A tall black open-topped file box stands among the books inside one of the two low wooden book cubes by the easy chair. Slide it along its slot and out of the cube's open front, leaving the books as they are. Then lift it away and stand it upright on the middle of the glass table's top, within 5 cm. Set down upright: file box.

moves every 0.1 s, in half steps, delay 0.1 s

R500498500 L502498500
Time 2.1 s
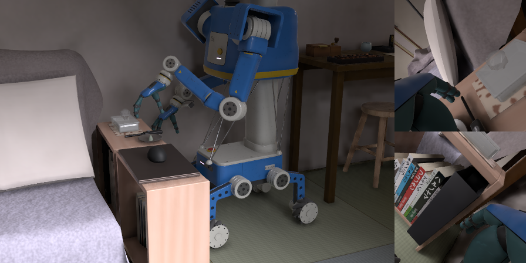C517 R461681849500600500411500453096t515488623i521606624m504606625e550606899 L449635772500600500589500546096t515512623i521394624m504394625e536625749

B499503499
B495512496
R502496498 B491524493
B487536490
L505496492 B483546487
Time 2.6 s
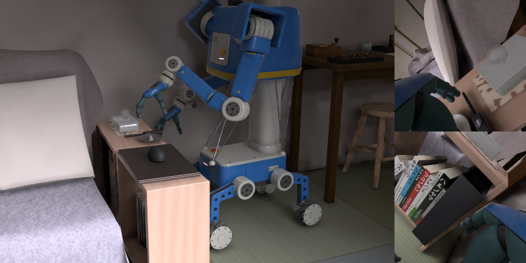C517 R466681846500600500411500455096t515488623i521606624m504606625e555606896 L453635770501600499589500545096t515512623i521394624m504394625e539625745

B480552485
B479556483
B478559482
B478559482
B479556484
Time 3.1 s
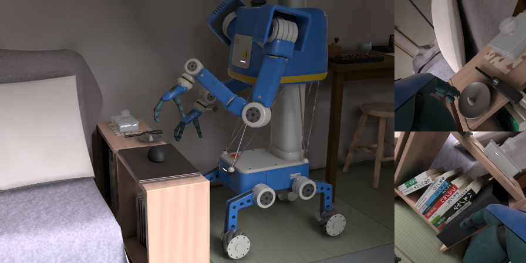C517 R492681829500600500408500460096t515488623i521606624m504606625e582606874 L474635753500600500592500539096t515512623i521394624m504394625e558625725

B481551485
B484543487
B487533490
B491523493
B496511497
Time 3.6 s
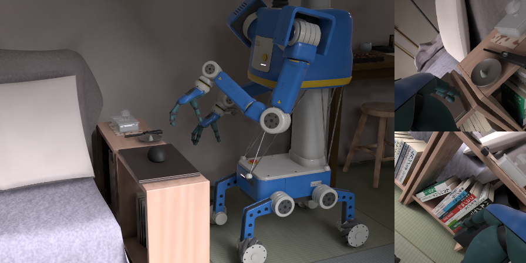C517 R511680814500600501406500465096t515488623i521606624m504606625e605606854 L490634739500600500594500535096t515512623i521394624m504394625e573625706

hold
hold
hold
hold
hold
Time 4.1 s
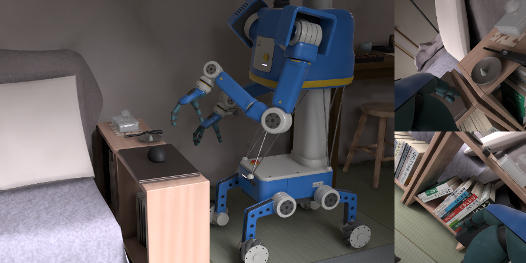C517 R512681814500600500406500465096t515488623i521606624m504606625e607606852 L490635739500600500594500534096t515512623i521394624m504394625e574625704

hold
hold
R488494503500500504500t500502501i500498501m500498500
R473490507497500510500t500512501i500488501m500488500
R457484512496500516500t500511501
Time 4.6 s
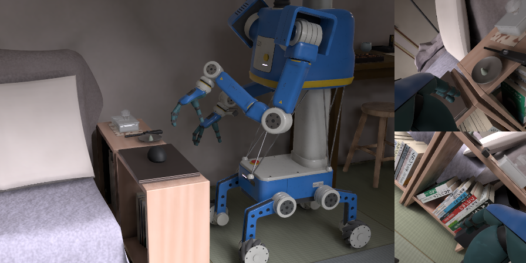C517 R511680814498600500406498465096t515489623i521605625m504605625e607606852 L490635738500600500594500534096t515512623i521394624m504394625e574625704

R448480515496500518500t500513500i500488500m500488500
R442480516496500520500t500511500i500490500m500488500
R440480516496500522500t500513500i500488500m500488500
R440480516496500522500t500514500i500488500m500488500
R440478516496500522500t500512500i500489500m500488500
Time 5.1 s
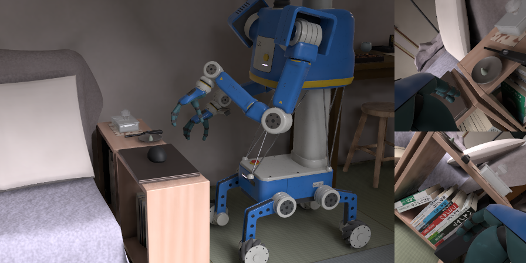C517 R496676817482598496408482465061t515509624i521584626m504585625e601608856 L490635738500600500594500534096t515512623i521394624m504394625e574625704

R440478516496500522500t500510500i500488500m500488500
R438480516496500522500t500509500i500488500m500488500
R440480516496500520500t500509500i500492500m500489500
R440480516496500520500t500508500i500494500m500495500
R440478516496500522500t500503500m500496500
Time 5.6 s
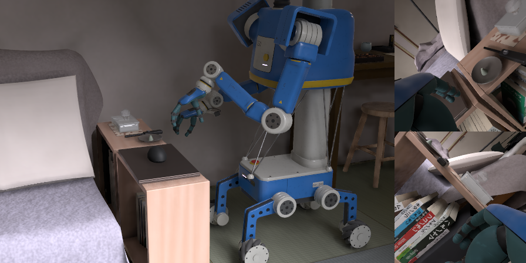C517 R479671822465593492413464466029t515524624i521568626m504568626e592610860 L490635738500600500594500534096t515512623i521394624m504394625e574625704

R440480516496500522500t500503500
R440480516494500521500t500504499i500496499m500497499
R440480516494500521500t500500499i500499500m500499500
R440480516496500522500t500501500
R440480514496500520500
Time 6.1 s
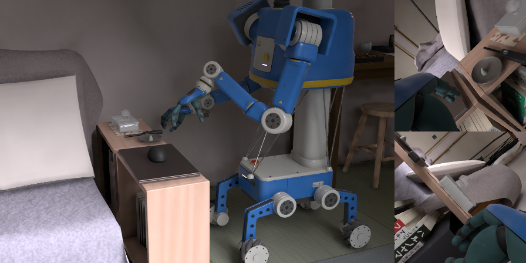C517 R463667826448585488421447468021t515528624i521564625m504565625e582612864 L490635739500600500594500534096t515512623i521394624m504394625e574625704

R446482513496500518500
R457484510498500516500
R473488507499500512500
R486492503
R496496502
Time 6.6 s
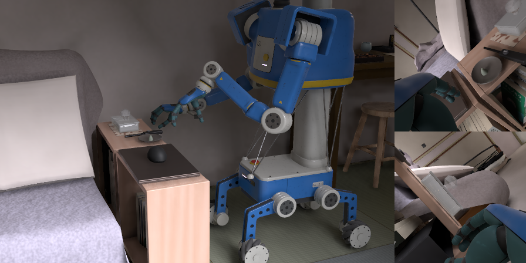C517 R451663828437577486429436470022t515528624i521565626m504565625e572613865 L490635738500600500594500534096t515512623i521394624m504394625e574625704

hold
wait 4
R502494498
hold
R502494498
hold
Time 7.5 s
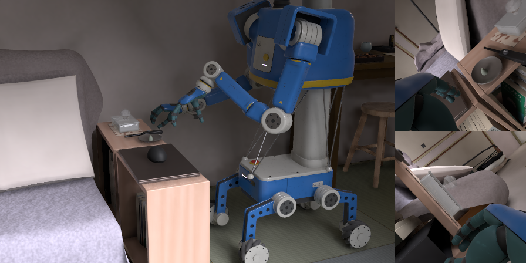C517 R451663828437577486429436470022t515528624i521565626m504565625e572613865 L490635738500600500594500534096t515512623i521394624m504394625e574625704

hold
hold
R489504493
R475510485
R466518481500500502500
R468522483
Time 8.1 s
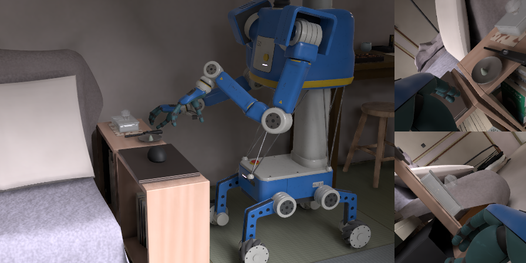C517 R449664827437577486429436470022t515528624i521565626m504565625e569614864 L490635738500600500594500534096t515512623i521394624m504394625e574625704

R477526488
R489528493500498500500
R498532498
R502530500
R502528500
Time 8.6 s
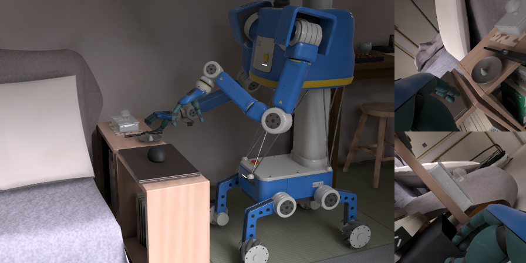C517 R443672824437576485430436469022t515528624i521565626m504565625e562617861 L490635738500600500594500534096t515512623i521394624m504394625e574625704

R502522500
R500512500
hold
hold
hold
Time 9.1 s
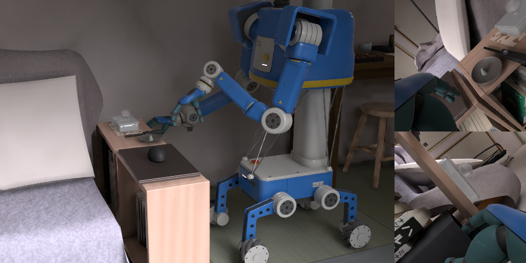C517 R443677824437576485430436469022t515528624i521565626m504565625e560617859 L490635738500600500594500534096t515512623i521394624m504394625e574625704

Rt500505500i500494500m500495500
hold
Ri500494500m500494500
Rt500504500i500499500m500494500
R502498500t500499500m500494500
Rm500494500
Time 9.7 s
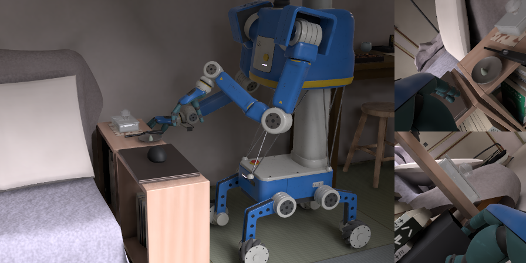C517 R443677824437576485430436469012t515533625i521561626m504558626e560617859 L490635738500600500594500534096t515512623i521394624m504394625e574625704

Rt500499500m500494500
Rt500508498i500493498m500498499
Rt502522492i499484494m500495496
Rt504534485i499477490m501491494
R504494500t505535483i498478490m501489494
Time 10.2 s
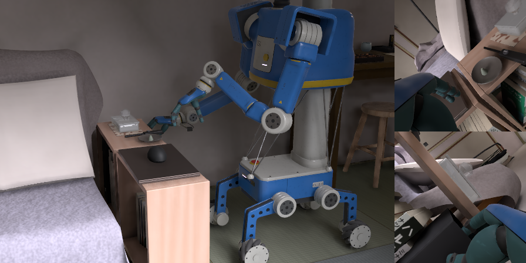C517 R443677824437576485429436469004t515535624i521557624m504553625e560617859 L490635738500600500594500534096t515512623i521394624m504394625e574625704

R510486501i497482492m501490494
R510486501i493486494
Rt503534482
R500488500m499490494
hold
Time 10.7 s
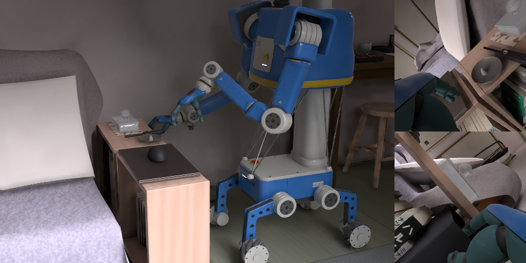C517 R445676825438578486428437469000t514537623i520553623m506552624e562617860 L490635739500600500594500534096t515512623i521394624m504394625e574625704

hold
hold
R518492506
R535492514
R558492522498502502500
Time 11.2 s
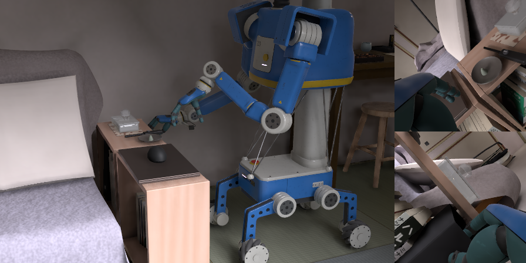C517 R447676826438577486429437469000t513537623i519553623m504552624e563617861 L490635738500600500594500534096t515512623i521394624m504394625e574625704

R574492527
R583492530
R585492531500500502500
R585490531
R585490531500500502500
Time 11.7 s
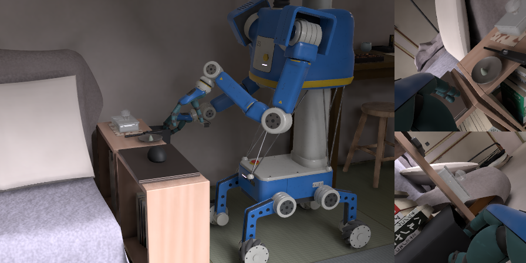C517 R466675833439578487428438470000t513537623i519553623m504552624e579612865 L490635738500600500594500534096t515512623i521394624m504394625e574625704

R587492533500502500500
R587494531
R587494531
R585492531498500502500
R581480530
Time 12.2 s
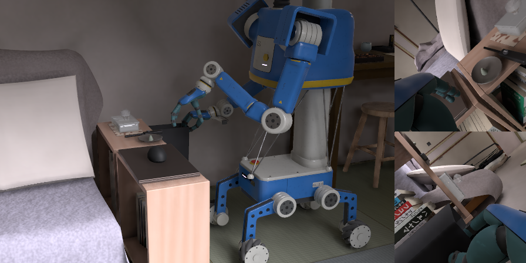C517 R488675841440579488426440470000t513537623i519553623m504552625e595602869 L490635738500600500594500534096t515512623i521394624m504394625e574625704

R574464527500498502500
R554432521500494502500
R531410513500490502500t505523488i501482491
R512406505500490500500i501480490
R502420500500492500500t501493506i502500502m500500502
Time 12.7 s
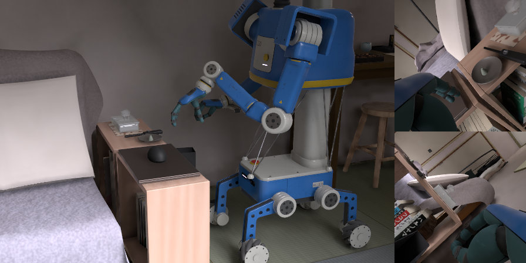C517 R501660847441579485428440467000t514548619i520553624m504550623e606585875 L490635738500600500594500534096t515512623i521394624m504394625e574625704

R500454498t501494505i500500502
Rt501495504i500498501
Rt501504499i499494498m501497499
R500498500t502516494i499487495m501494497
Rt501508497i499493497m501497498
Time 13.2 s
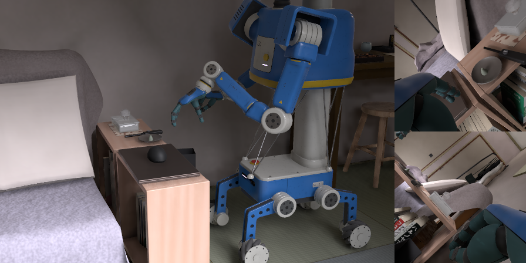C517 R501652847441579483428440465000t515544624i521553626m504550625e608577879 L490635738500600500594500534096t515512623i521394624m504394625e574625704

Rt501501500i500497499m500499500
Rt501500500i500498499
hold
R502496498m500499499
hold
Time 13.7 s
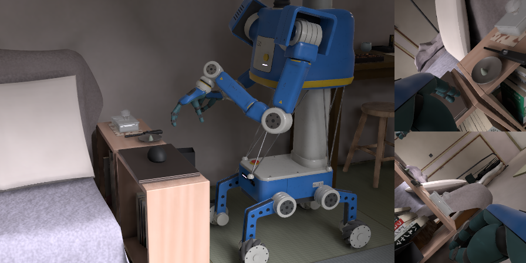C517 R501652847441579483428440465000t515543624i521553625m504550626e608578879 L490635738500600500594500534096t515512623i521394624m504394625e574625704

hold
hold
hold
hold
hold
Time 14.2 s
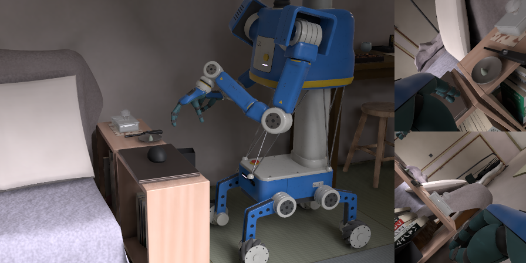C517 R501652846441579483428440465000t515543624i521553625m504550625e608577879 L490635738500600500594500534096t515512623i521394624m504394625e574625704

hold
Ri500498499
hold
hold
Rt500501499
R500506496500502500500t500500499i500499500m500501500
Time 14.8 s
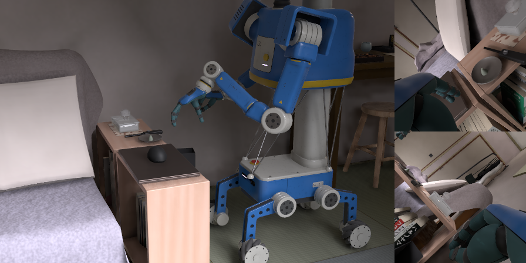C517 R501652846441579483428440465000t515543624i522553625m504550625e608577879 L490635738500600500594500534096t515512623i521394624m504394625e574625704

R501522488500504500500t500493500i500505500m500507500
R500542480500508502500t500486501i500511501m500510501
R501560472500512502500t500484501i501514500m500513500
R501574468500514504500i500510500m500511500
R501576466500514504500t500495500i499504499
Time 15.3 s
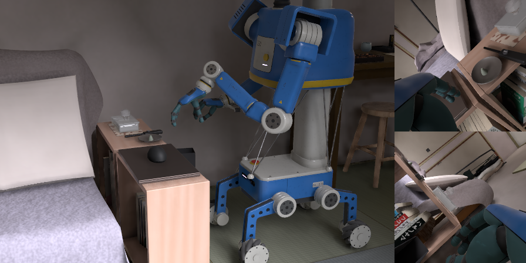C517 R501662842440579487427439470018t515530624i522564626m504561625e609586872 L490635738500600500594500534096t515512623i521394624m504394625e574625704

R499578466500516502500
R499578466500516502500
R499574466500514502500
R501570466500514502500
R501552474500510502500
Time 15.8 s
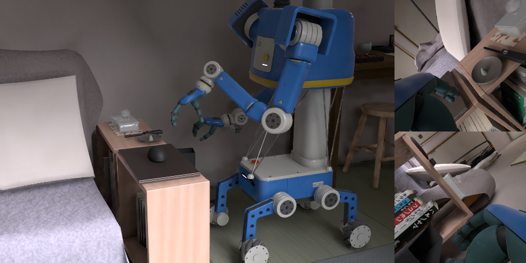C517 R501683834436577495426436480024t515527624i521566625m504566625e608604854 L490635738500600500594500534096t515512623i521394624m504394625e574625704

R500534484500506500500
R501516492500504500500
R500504496
hold
hold
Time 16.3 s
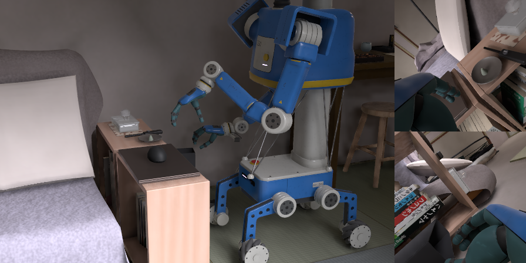C517 R500689831435576498425436484024t515527624i521566625m504566625e606610846 L490635738500600500594500534096t515512623i521394624m504394625e574625704

hold
R502498500
R494502499
R482510498
R476518498
R478524496
R486528497
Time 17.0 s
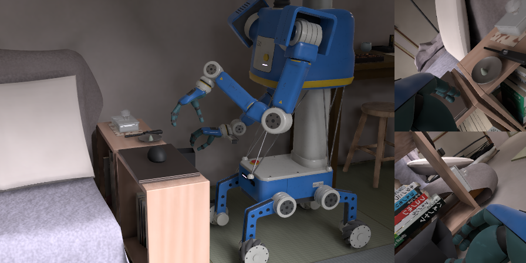C517 R497692831435576498425436484024t515527624i521566625m504566625e603612845 L490635738500600500594500534096t515512623i521394624m504394625e574625704

R494528497
R500528500
R502530500
R500528500
R500524500
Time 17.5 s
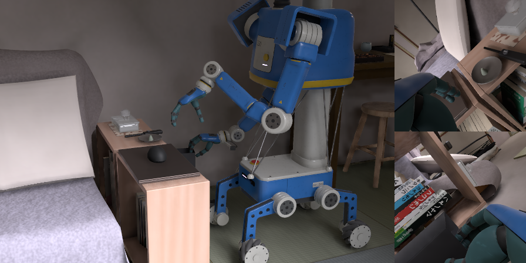C517 R496700830435576497425436483024t515527624i521566625m504566625e596616844 L490635738500600500594500534096t515512623i521394624m504394625e574625704

R500514500
R502506500
hold
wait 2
Rt500505500i500497500m500495500
hold
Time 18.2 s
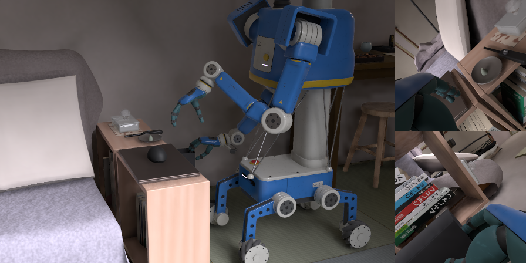C517 R496703830435576498425436483024t515527624i521566625m504566625e594618843 L490635738500600500594500534096t515512623i521394624m504394625e574625704

Ri500497500m500495500
Rt500504500i500502500m500495500
Rt500503500m500495500
Rt500503500m500495500
Rt500504500m500499499
Ri500501500m500500499
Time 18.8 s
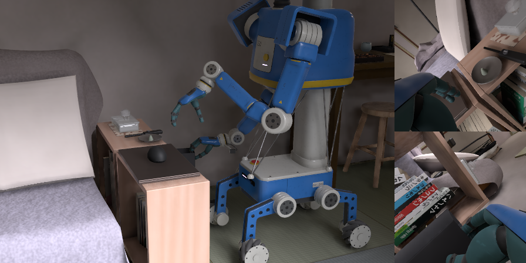C517 R496703830435576498425436484014t515534624i521566625m504559626e594618843 L490635738500600500594500534096t515512623i521394624m504394625e574625704

Rt500504500
Rt500504500
Ri500501500
Rt500504500
Rt500501500
Rt501512495i500492498m500495498
Rt503524488i500483495m500490495
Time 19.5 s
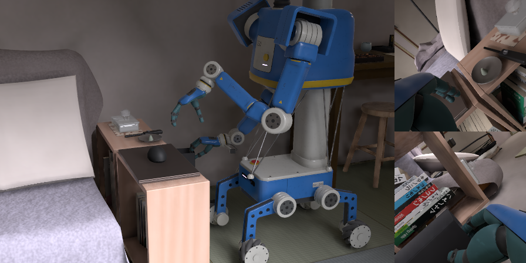C517 R496704830435576498425436483009t515540625i521568625m504560626e594618844 L490635738500600500594500534096t515512623i521394624m504394625e574625704

Rt505533481i499477492m501486493
R502492500t504530483i499482493
R510486501i499484494
R512482501i500486495
Ri500487496m500487493
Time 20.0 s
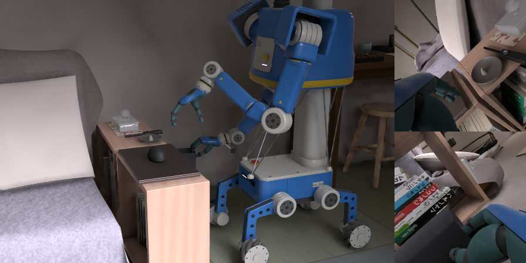C517 R496703831436577498424437483000t515544623i520560622m505558625e595617844 L490635738500600500594500534096t515512623i521394624m504394625e574625704

R502488498m500486493
hold
R502492498497500506500
R502494500
hold
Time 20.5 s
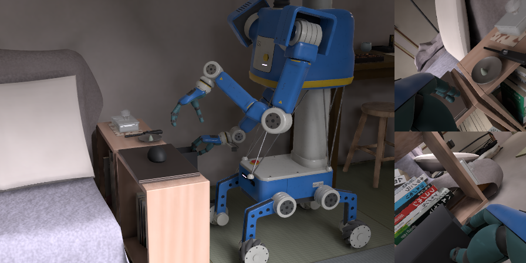C517 R497702831436577498424437483001t514544623i522560623m505559626e596616844 L490635738500600500594500534096t515512623i521394624m504394625e574625704

R502492500t506530483m500485492
R512478501500500502500
R522462502502500498500
R527448507502500498500
R527436509500498498500
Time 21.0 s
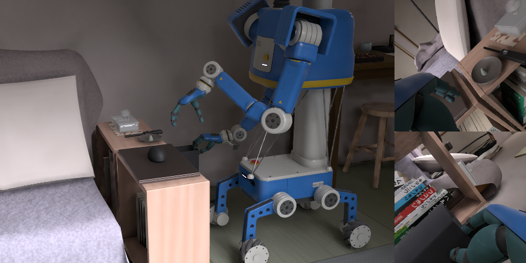C517 R499699831437578498423438483001t514544623i522560623m505559626e600614845 L490635739500600500594500534096t515512623i521394624m504394625e574625704

R519422516500492500500
R508406521500486502500
R502398524500484504500t507530483i499488496m500484491
R499394526498484504500
R497394526498482504500
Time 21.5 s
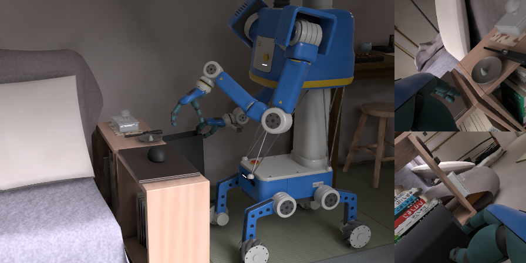C517 R503679835440580494423441477001t514544623i522560623m505559626e610601856 L490635739500600500594500534096t515512623i521394624m504394625e574625704

R497396526500482504500
R498408522500484504500
R500424516500488504500
R501446510498492504500
R501466506498496504500
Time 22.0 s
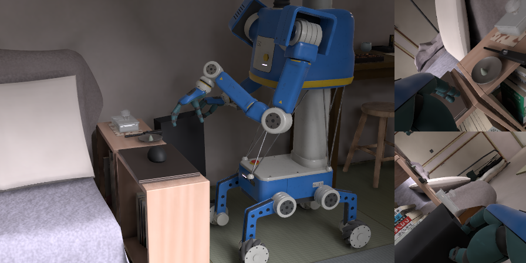C517 R503657841442580486427441466001t515544623i522560623m506559626e611583873 L490635739500600500594500534096t515512623i521394624m504394625e574625704

R500482504
hold
hold
hold
R502492498t507530483 L502496498
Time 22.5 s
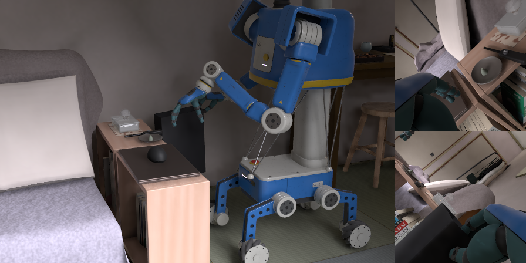C517 R503653842442580485428441465001t515544623i522560623m506559626e611579876 L490635739500600500594500534096t515512623i521394624m504394625e574625704

R502488498e495488508 L502490498e500492500
R502480498e495478508 L502482500e500484500
R502470498e498472504 L500474500e500474500
R502462500t507530483m499483490e500468500 L500466498e500468500
R502456500e500460500 L502458498e500460500
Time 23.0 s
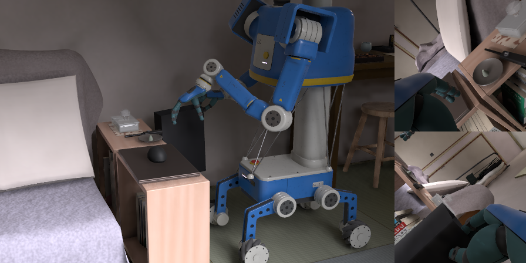C517 R503650842442580485428441465001t516544623i522560623m506559626e610576877 L490632739500600500594500534096t515512623i521394624m504394625e574622704

R500448500e502456500 L502450500e498456502
R500442498e504450500 L502444500e496454502
R502440498e504450500 L502444498e496454502
R502442498e502450500 L502446498e498454502
R502450498e500456500 L502452500e500456502
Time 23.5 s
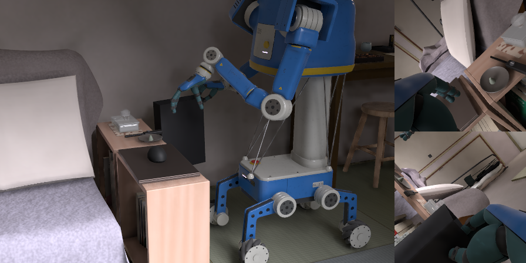C517 R503638842442580485428441465001t516543623i522560623m506558625e610564877 L490620738500600500594500534096t515512623i521394624m504394625e574611704

R502452498e500456500 L502454500e500456500
R502452498e500456500 L502454500e500456500
R500448500e502456500 L500452498e498456500
R502452500e500458498 L500454498e500456500
R502450498e502456498 L502454498e500456500
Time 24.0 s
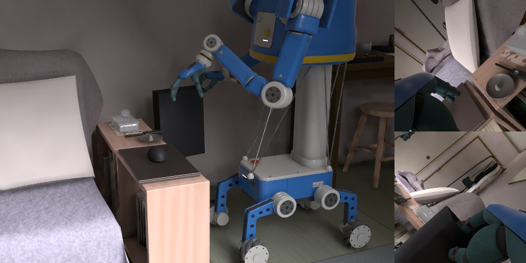C517 R503626842442580485428441465000t517543623i522560623m506558625e610553877 L490608739500600500594500534096t515512623i521394624m504394625e573600704

R502452498e500456500 L502454498e500456500
R502452498e500456500 L502454498e500456500
R502450498e500456500 L502454498e500456500
R502450498e502456500 L502454500e500456500
R502452500e500456500 L502454500e500456500
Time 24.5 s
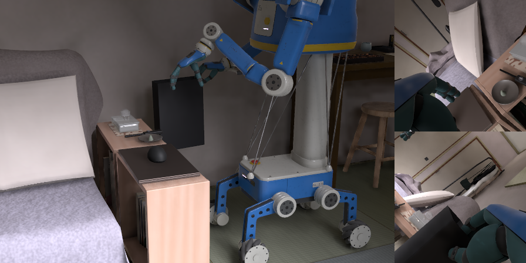C517 R503615842442580485428441465000t517543623i522560623m506558625e610542877 L490597738500600500594500534096t515512623i521394624m504394625e573588704

R502450500e500456500 L502452498e500454502
R500450498e500456498 L502454498e500456500
R502448498i499489496m499484490e502456498 L502452498e500456500
R502450498e500456500 L502454498e500456500
R502450498e500454500 L502452498e500456502
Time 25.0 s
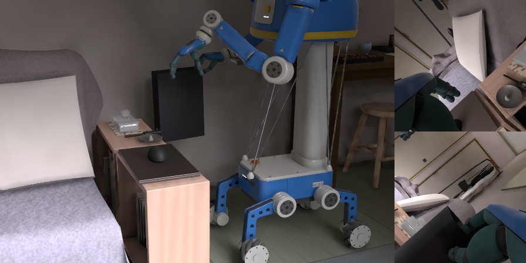C517 R502604842442580484427441465000t517543623i522560623m507558625e610530877 L490585739500600500594500534096t515512623i521394624m504394625e573577704

R502450498m496483489e500456500 L502452498e500456502
R502450498e502456500 L502452500e498456500
R502450498e502456500 L502454500e498456500
R502452498e500456500 L502456498e500456500
R502452498e500456500 L502454498e502456500
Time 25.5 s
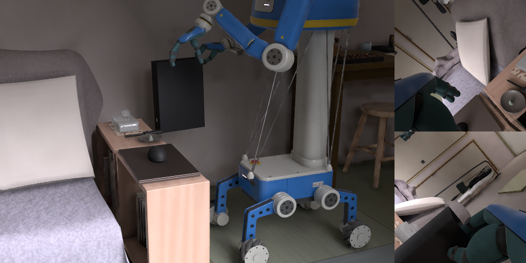C517 R502592842442580485428441465000t518543623i522560623m509557625e610519877 L490574739500600500594500534096t515512623i521394624m504394625e573566704

R502452498e500456498 L502454498e500456500
R502450498e502456498 L502454498e500456500
R502450500e502456500 L502454498e500456500
R502448500e502454500 L502452498e500456500
R502452498e500456500 L502454498e502456500
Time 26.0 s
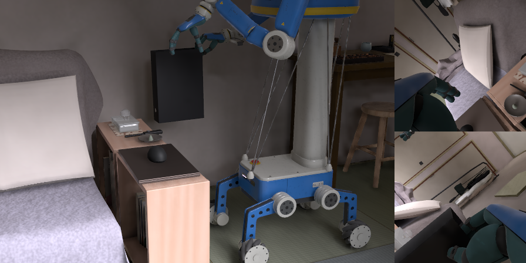C517 R502581842442580485427441465000t519543623i522560623m509557624e610508877 L490563739500600500594500534096t515512623i521394624m504394625e574554704

R502460498e498460498 L502462498e504456498
R502468498i498490497m496482489e498468498 L504472498e506464499
R502476498e498480498 L504480498e504476498
Re500492500
Ri500488496m500486491
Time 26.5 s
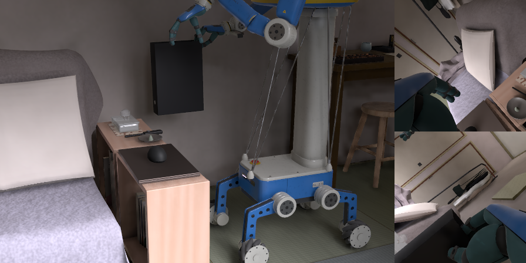C517 R502573842442580484427441465000t517543623i521560623m505556624e610499876 L490555739500600500594500534096t515512623i521394624m504394625e575545704

Rm501488492
hold
R504492498m502490494
hold
R502492498500498504500
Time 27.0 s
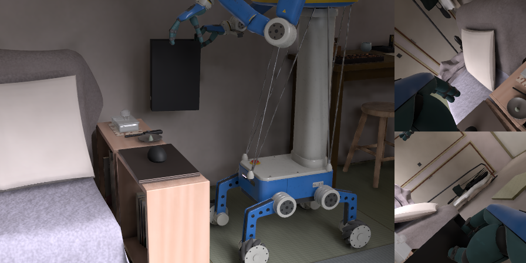C517 R502573842442580484427441465000t517543623i522561623m503555623e610499877 L490555739500600500594500534096t515512623i521394624m504394625e574545704

Rm500487492 B500504500
B501511501
B502518501
Rt505530483i499489496m502488493 B502524501
R505490490 B502531502
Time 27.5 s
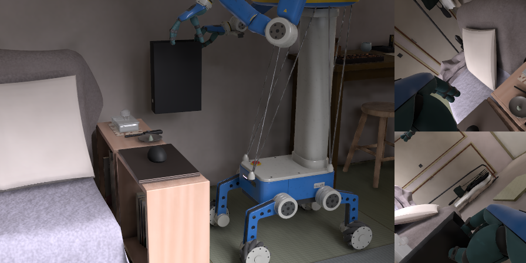C517 R503573839442580484428441465000t516544623i522560623m502556624e610498873 L491554735500600499594500535096t515512623i521394624m504394625e576545700

B503537502
B503542502
B503547503
B504552504
Rt504529483i499488496m501486492 B505557504
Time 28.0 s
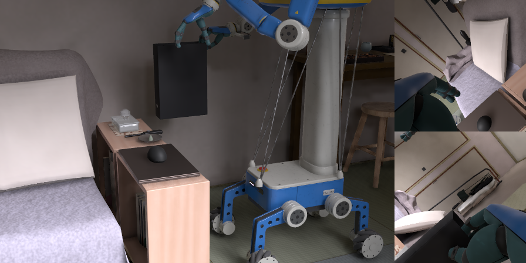C517 R509573817442580483428441464000t517544623i522561623m503557624e616499853 L498555713500600500594500535096t515512623i521394624m504394625e582545679

B505561503
B505564503
Rm503488493 B505567504
B505570505
B505571505
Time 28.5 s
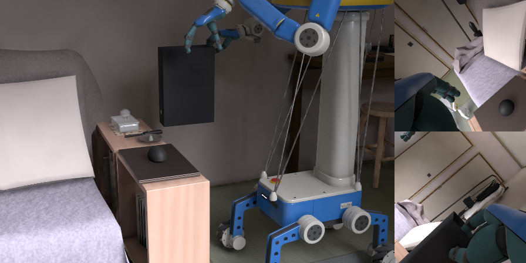C517 R517573784443580483429441463000t516544623i521561623m502556624e624499821 L508555680500600500593500537096t515512623i521394624m504394625e593545647

Rt504529484m501486492 B505572504
B505573504
B506573504
B506571504
B505570504
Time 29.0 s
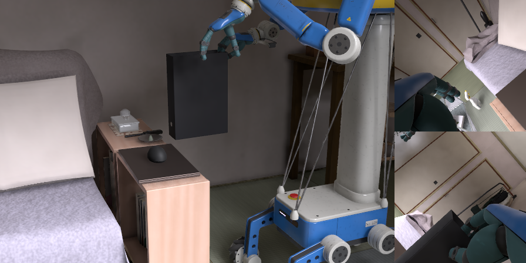C517 R528573744443580482429441461000t516544623i522561623m503557624e634499784 L520554640500600500592500538096t515512623i521394624m504394625e606545609

B505567504
B505565505
B504564504
B504560503
B504554503
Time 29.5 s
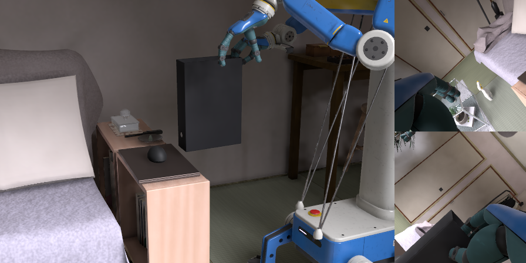C517 R539573710443580480430440461000t516544623i522561623m503557624e644499748 L533554606500600499592500540096t515512623i521394624m504394625e619545573

B504549503
B504543503
B503537503
B502532502
B502526501
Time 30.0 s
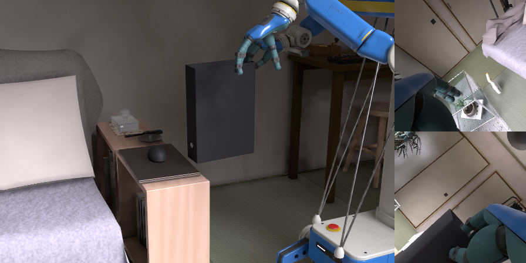C517 R547572682443580480431441460000t516544623i521561623m503557624e651499724 L542554578500600500591500541096t515512623i521394624m504394625e628545549

B502521501
B501514501
hold
B504502504
Rt503528484m502485491 B513501513
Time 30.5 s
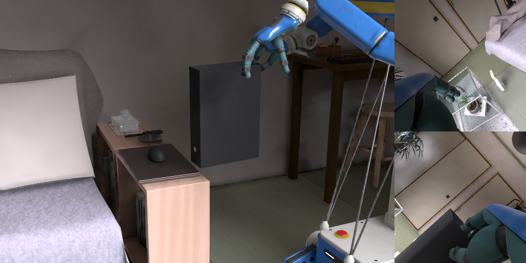C517 R550572672443580480431441459000t516544623i521561623m503557624e654499715 L545554568500600500591500541096t515512623i521394624m504394625e631545539

B525503525
B538505537
B548507547
B556509555
B560510560
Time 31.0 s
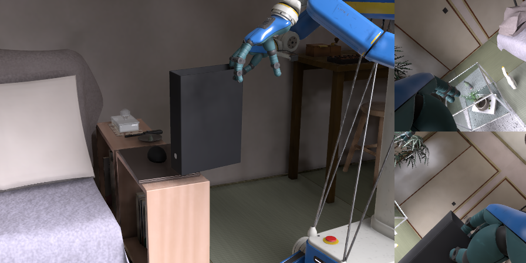C517 R530572654446580474435440452000t515544623i521561623m502557624e630499706 L537554550500600499586500551096t515512623i521394624m504394625e626545529

B562510562
B561509562
B558509558
B551508551
B543506543
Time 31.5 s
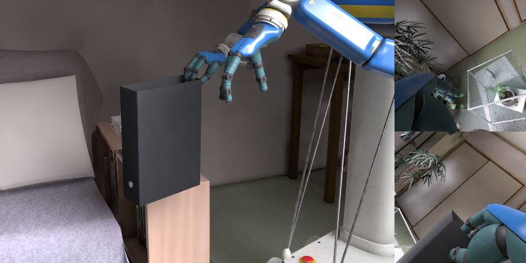C517 R496572606453580462448441439000t515544622i521560623m502557624e582499680 L526554506500600500572500569096t515512623i521394624m504394625e618545507

L506498501 B532504533
B521504523
hold
hold
hold
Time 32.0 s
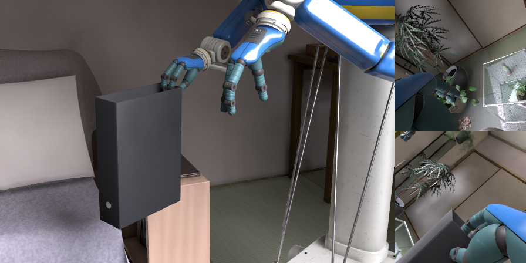C517 R485572581458580458455441433000t515544622i521560623m502557624e562499664 L526554485500600500565500576096t515512623i521394624m504394625e617545496

hold
hold
hold
hold
hold
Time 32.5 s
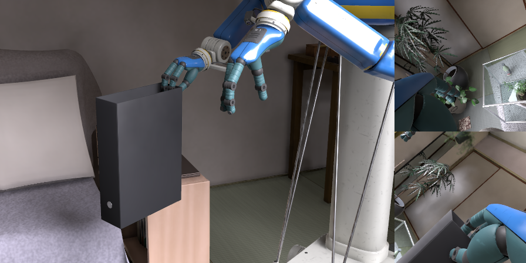C517 R485572582457580458455441434000t515543623i521560623m502557624e562499664 L525554486500600500565500576096t515512623i521394624m504394625e617545496

hold
hold
hold
R495500485
R491500473498498502500m503484490
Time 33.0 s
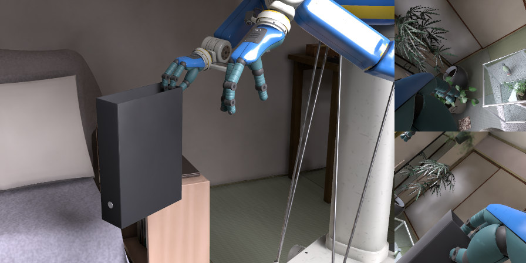C517 R485572582457580458455441434000t515543623i521560623m502557624e562499664 L526554486500600500565500576096t515512623i521394624m504394625e617545496

R482502456498496502500
R474502441498494502500
R466504422498494502500m499485491
R459506409498494502500
R456506401500492500500
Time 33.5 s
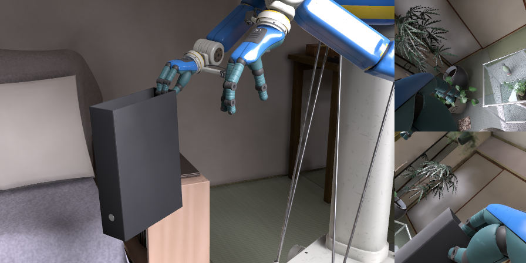C517 R480573570459580456457441432000t517543623i522560623m508557624e556508660 L526554486500600500565500576096t515512623i521394624m504394625e617545496

R454506399500492500500
R454506397498492500500
R456506399498492500500
R454506397498492500500
R454506397498492502500
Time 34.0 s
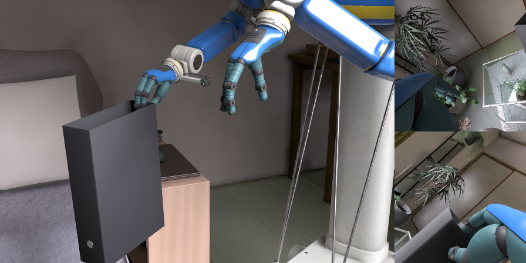C517 R468575545463581455461442428000t518543623i522560623m510557624e539524647 L526554486500600500565500576096t515512623i521394624m504394625e617545496

R454506399498492502500
R454506397498492500500
R454506397498492500500
R454506397500490500500
R454504399500490500500
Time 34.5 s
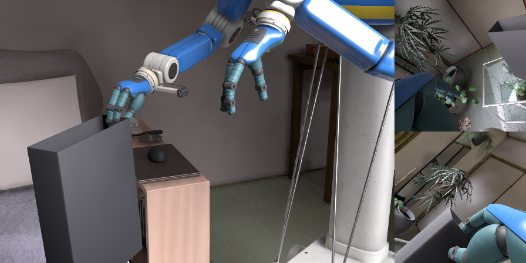C517 R456578519468582453465443425000t518543623i522560623m509557624e519533628 L526554486500600500565500576096t515512623i521394624m504394625e617545496

R454504401498492500500
R457506405498492500500
R461510412498492500500i498490497m496484490
R469514427498494502500
R475518443498496502500
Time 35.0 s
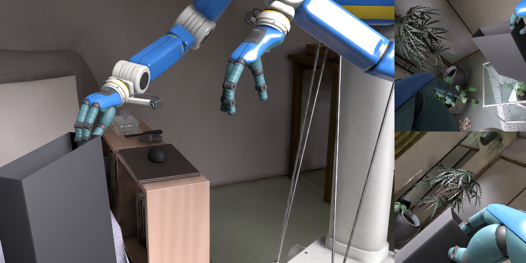C517 R444580494472583452471445422000t518544623i522560623m509557624e498530606 L526554486500600500565500576096t515512623i521394624m504394625e617545496

R486528462
R492536477
R499538490
R500528496
R502514498
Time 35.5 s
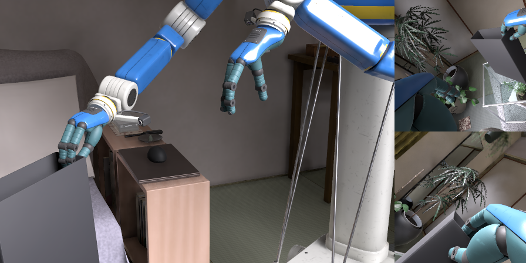C517 R440588486473583451472445421000t517544623i521561623m507556624e493528594 L526554486500600500565500576096t515512623i521394624m504394625e617545496

hold
hold
hold
hold
hold
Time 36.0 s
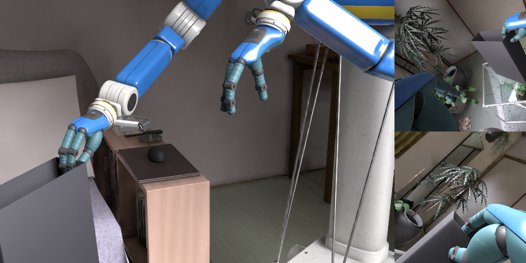C517 R440589486473583451472445421000t517544623i521561623m507556624e493528593 L526554486500600500565500576096t515512623i521394624m504394625e617545496

R502504498496500500500
R502506496
hold
hold
hold
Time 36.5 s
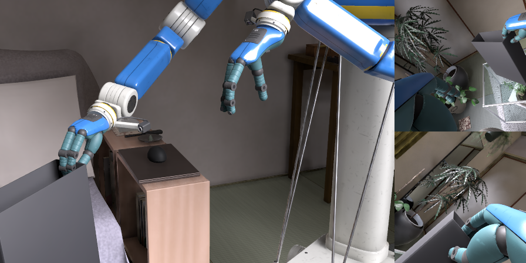C517 R440590485474583451472445422000t517544623i521561623m507556624e493528592 L526554486500600500565500576096t515512623i521394624m504394625e617545496

hold
R500504500
R500508498
R502512498
R502512498
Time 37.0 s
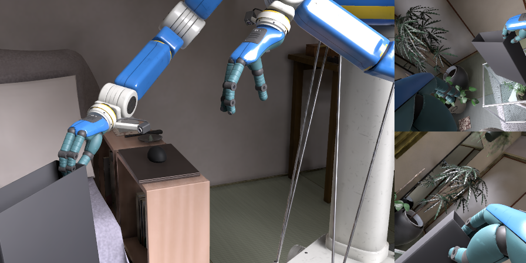C517 R440591485474583451472445422000t517544623i521561623m507556624e493528592 L526554486500600500565500576096t515512623i521394624m504394625e617545496

R502512500
R502510498t502528485i500488496
R502512500
R500512498
R500512498
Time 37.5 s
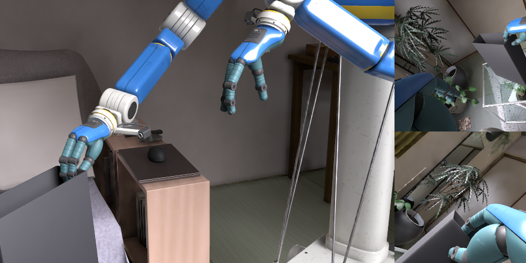C517 R441594485474583451472445422000t517544623i522560623m507556624e493528590 L526554486500600500565500576096t515512623i521394624m504394625e617545496

R500514498
R502514498
R502514498i499491497
R502498498
R500498500
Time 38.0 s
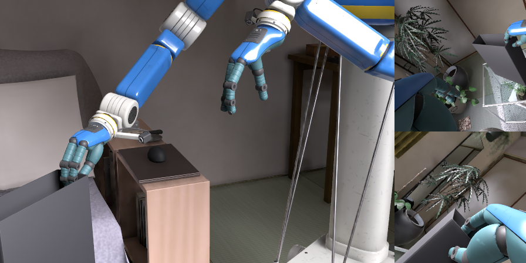C517 R441596485474582450472444422000t517544622i522560623m507556624e493529588 L526554486500600500565500576096t515512623i521394624m504394625e617545496

hold
hold
hold
hold
R500502496502500500500t501515493i499495498m499491495
Rt500501500i500500501m500499500
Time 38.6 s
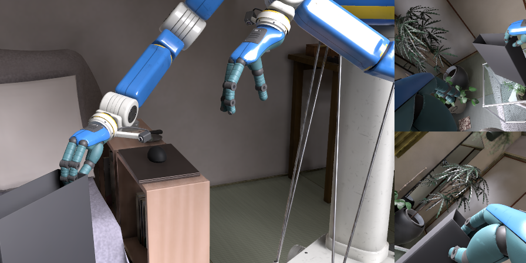C517 R441596486474583451472444422000t517544622i522560623m507556624e493529589 L526554486500600500565500576096t515512623i521394624m504394625e617545496

Rt500498500i500502500m500502500
Rt500496500i500504500m501504500
Rt499490500i500507500m500507500
Rt498487500i500509501m499508500
Rt498489501i500504502m498505501
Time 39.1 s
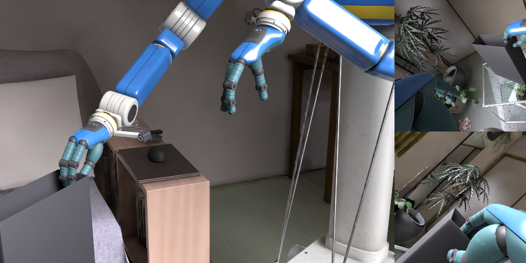C517 R440596485474583451472445421008t517539623i522564623m507561624e493528589 L526554486500600500565500576096t515512623i521394624m504394625e617545496

Rt499494501i499499501m498502501
R502492498i499496501m498500501
R502474498
R500452500
R502436502
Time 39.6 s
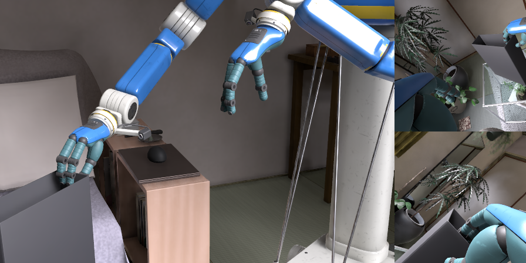C517 R441593485474583451472445421023t515528624i521566625m504566625e493528590 L526554486500600500565500576096t515512623i521394624m504394625e617545496

R508440521
R521456550
R529478575
R533490588
R532496582
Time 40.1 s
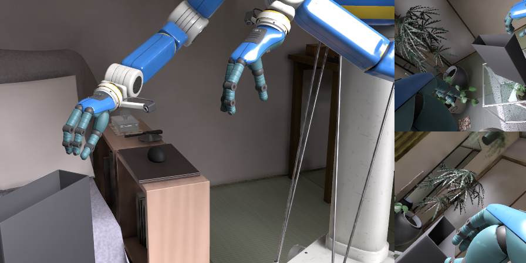C517 R444581495474583451472445421022t515528624i521565626m504565625e496528606 L526554486500600500565500576096t515512623i521394624m504394625e617545496

R524500563
R515500536
R507502513
R502504500
hold
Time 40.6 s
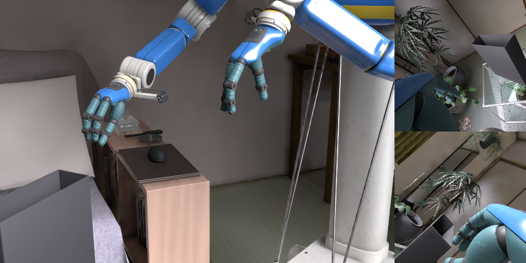C517 R449579509474583451472445421022t515528624i521565626m504565625e501526620 L526554486500600500565500576096t515512623i521394624m504394625e617545496

hold
hold
hold
hold
hold
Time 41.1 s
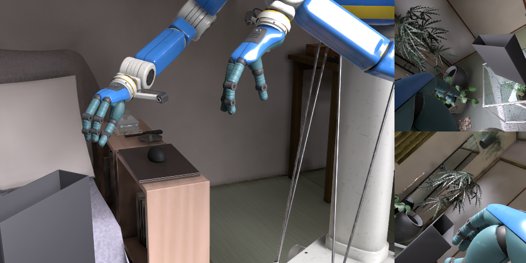C517 R449580509474583451472445421022t515528624i521565626m504565625e501526620 L526554486500600500565500576096t515512623i521394624m504394625e617545496

hold
hold
hold
hold
hold
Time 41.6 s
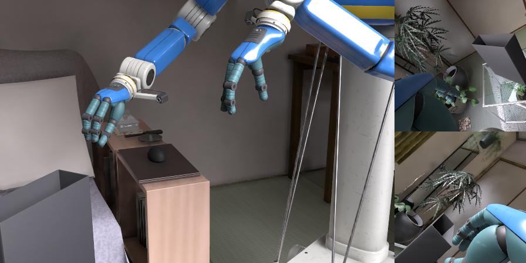C517 R449580509474583451472445421022t515528624i521565626m504565625e501526620 L526554486500600500565500576096t515512623i521394624m504394625e617545496

done
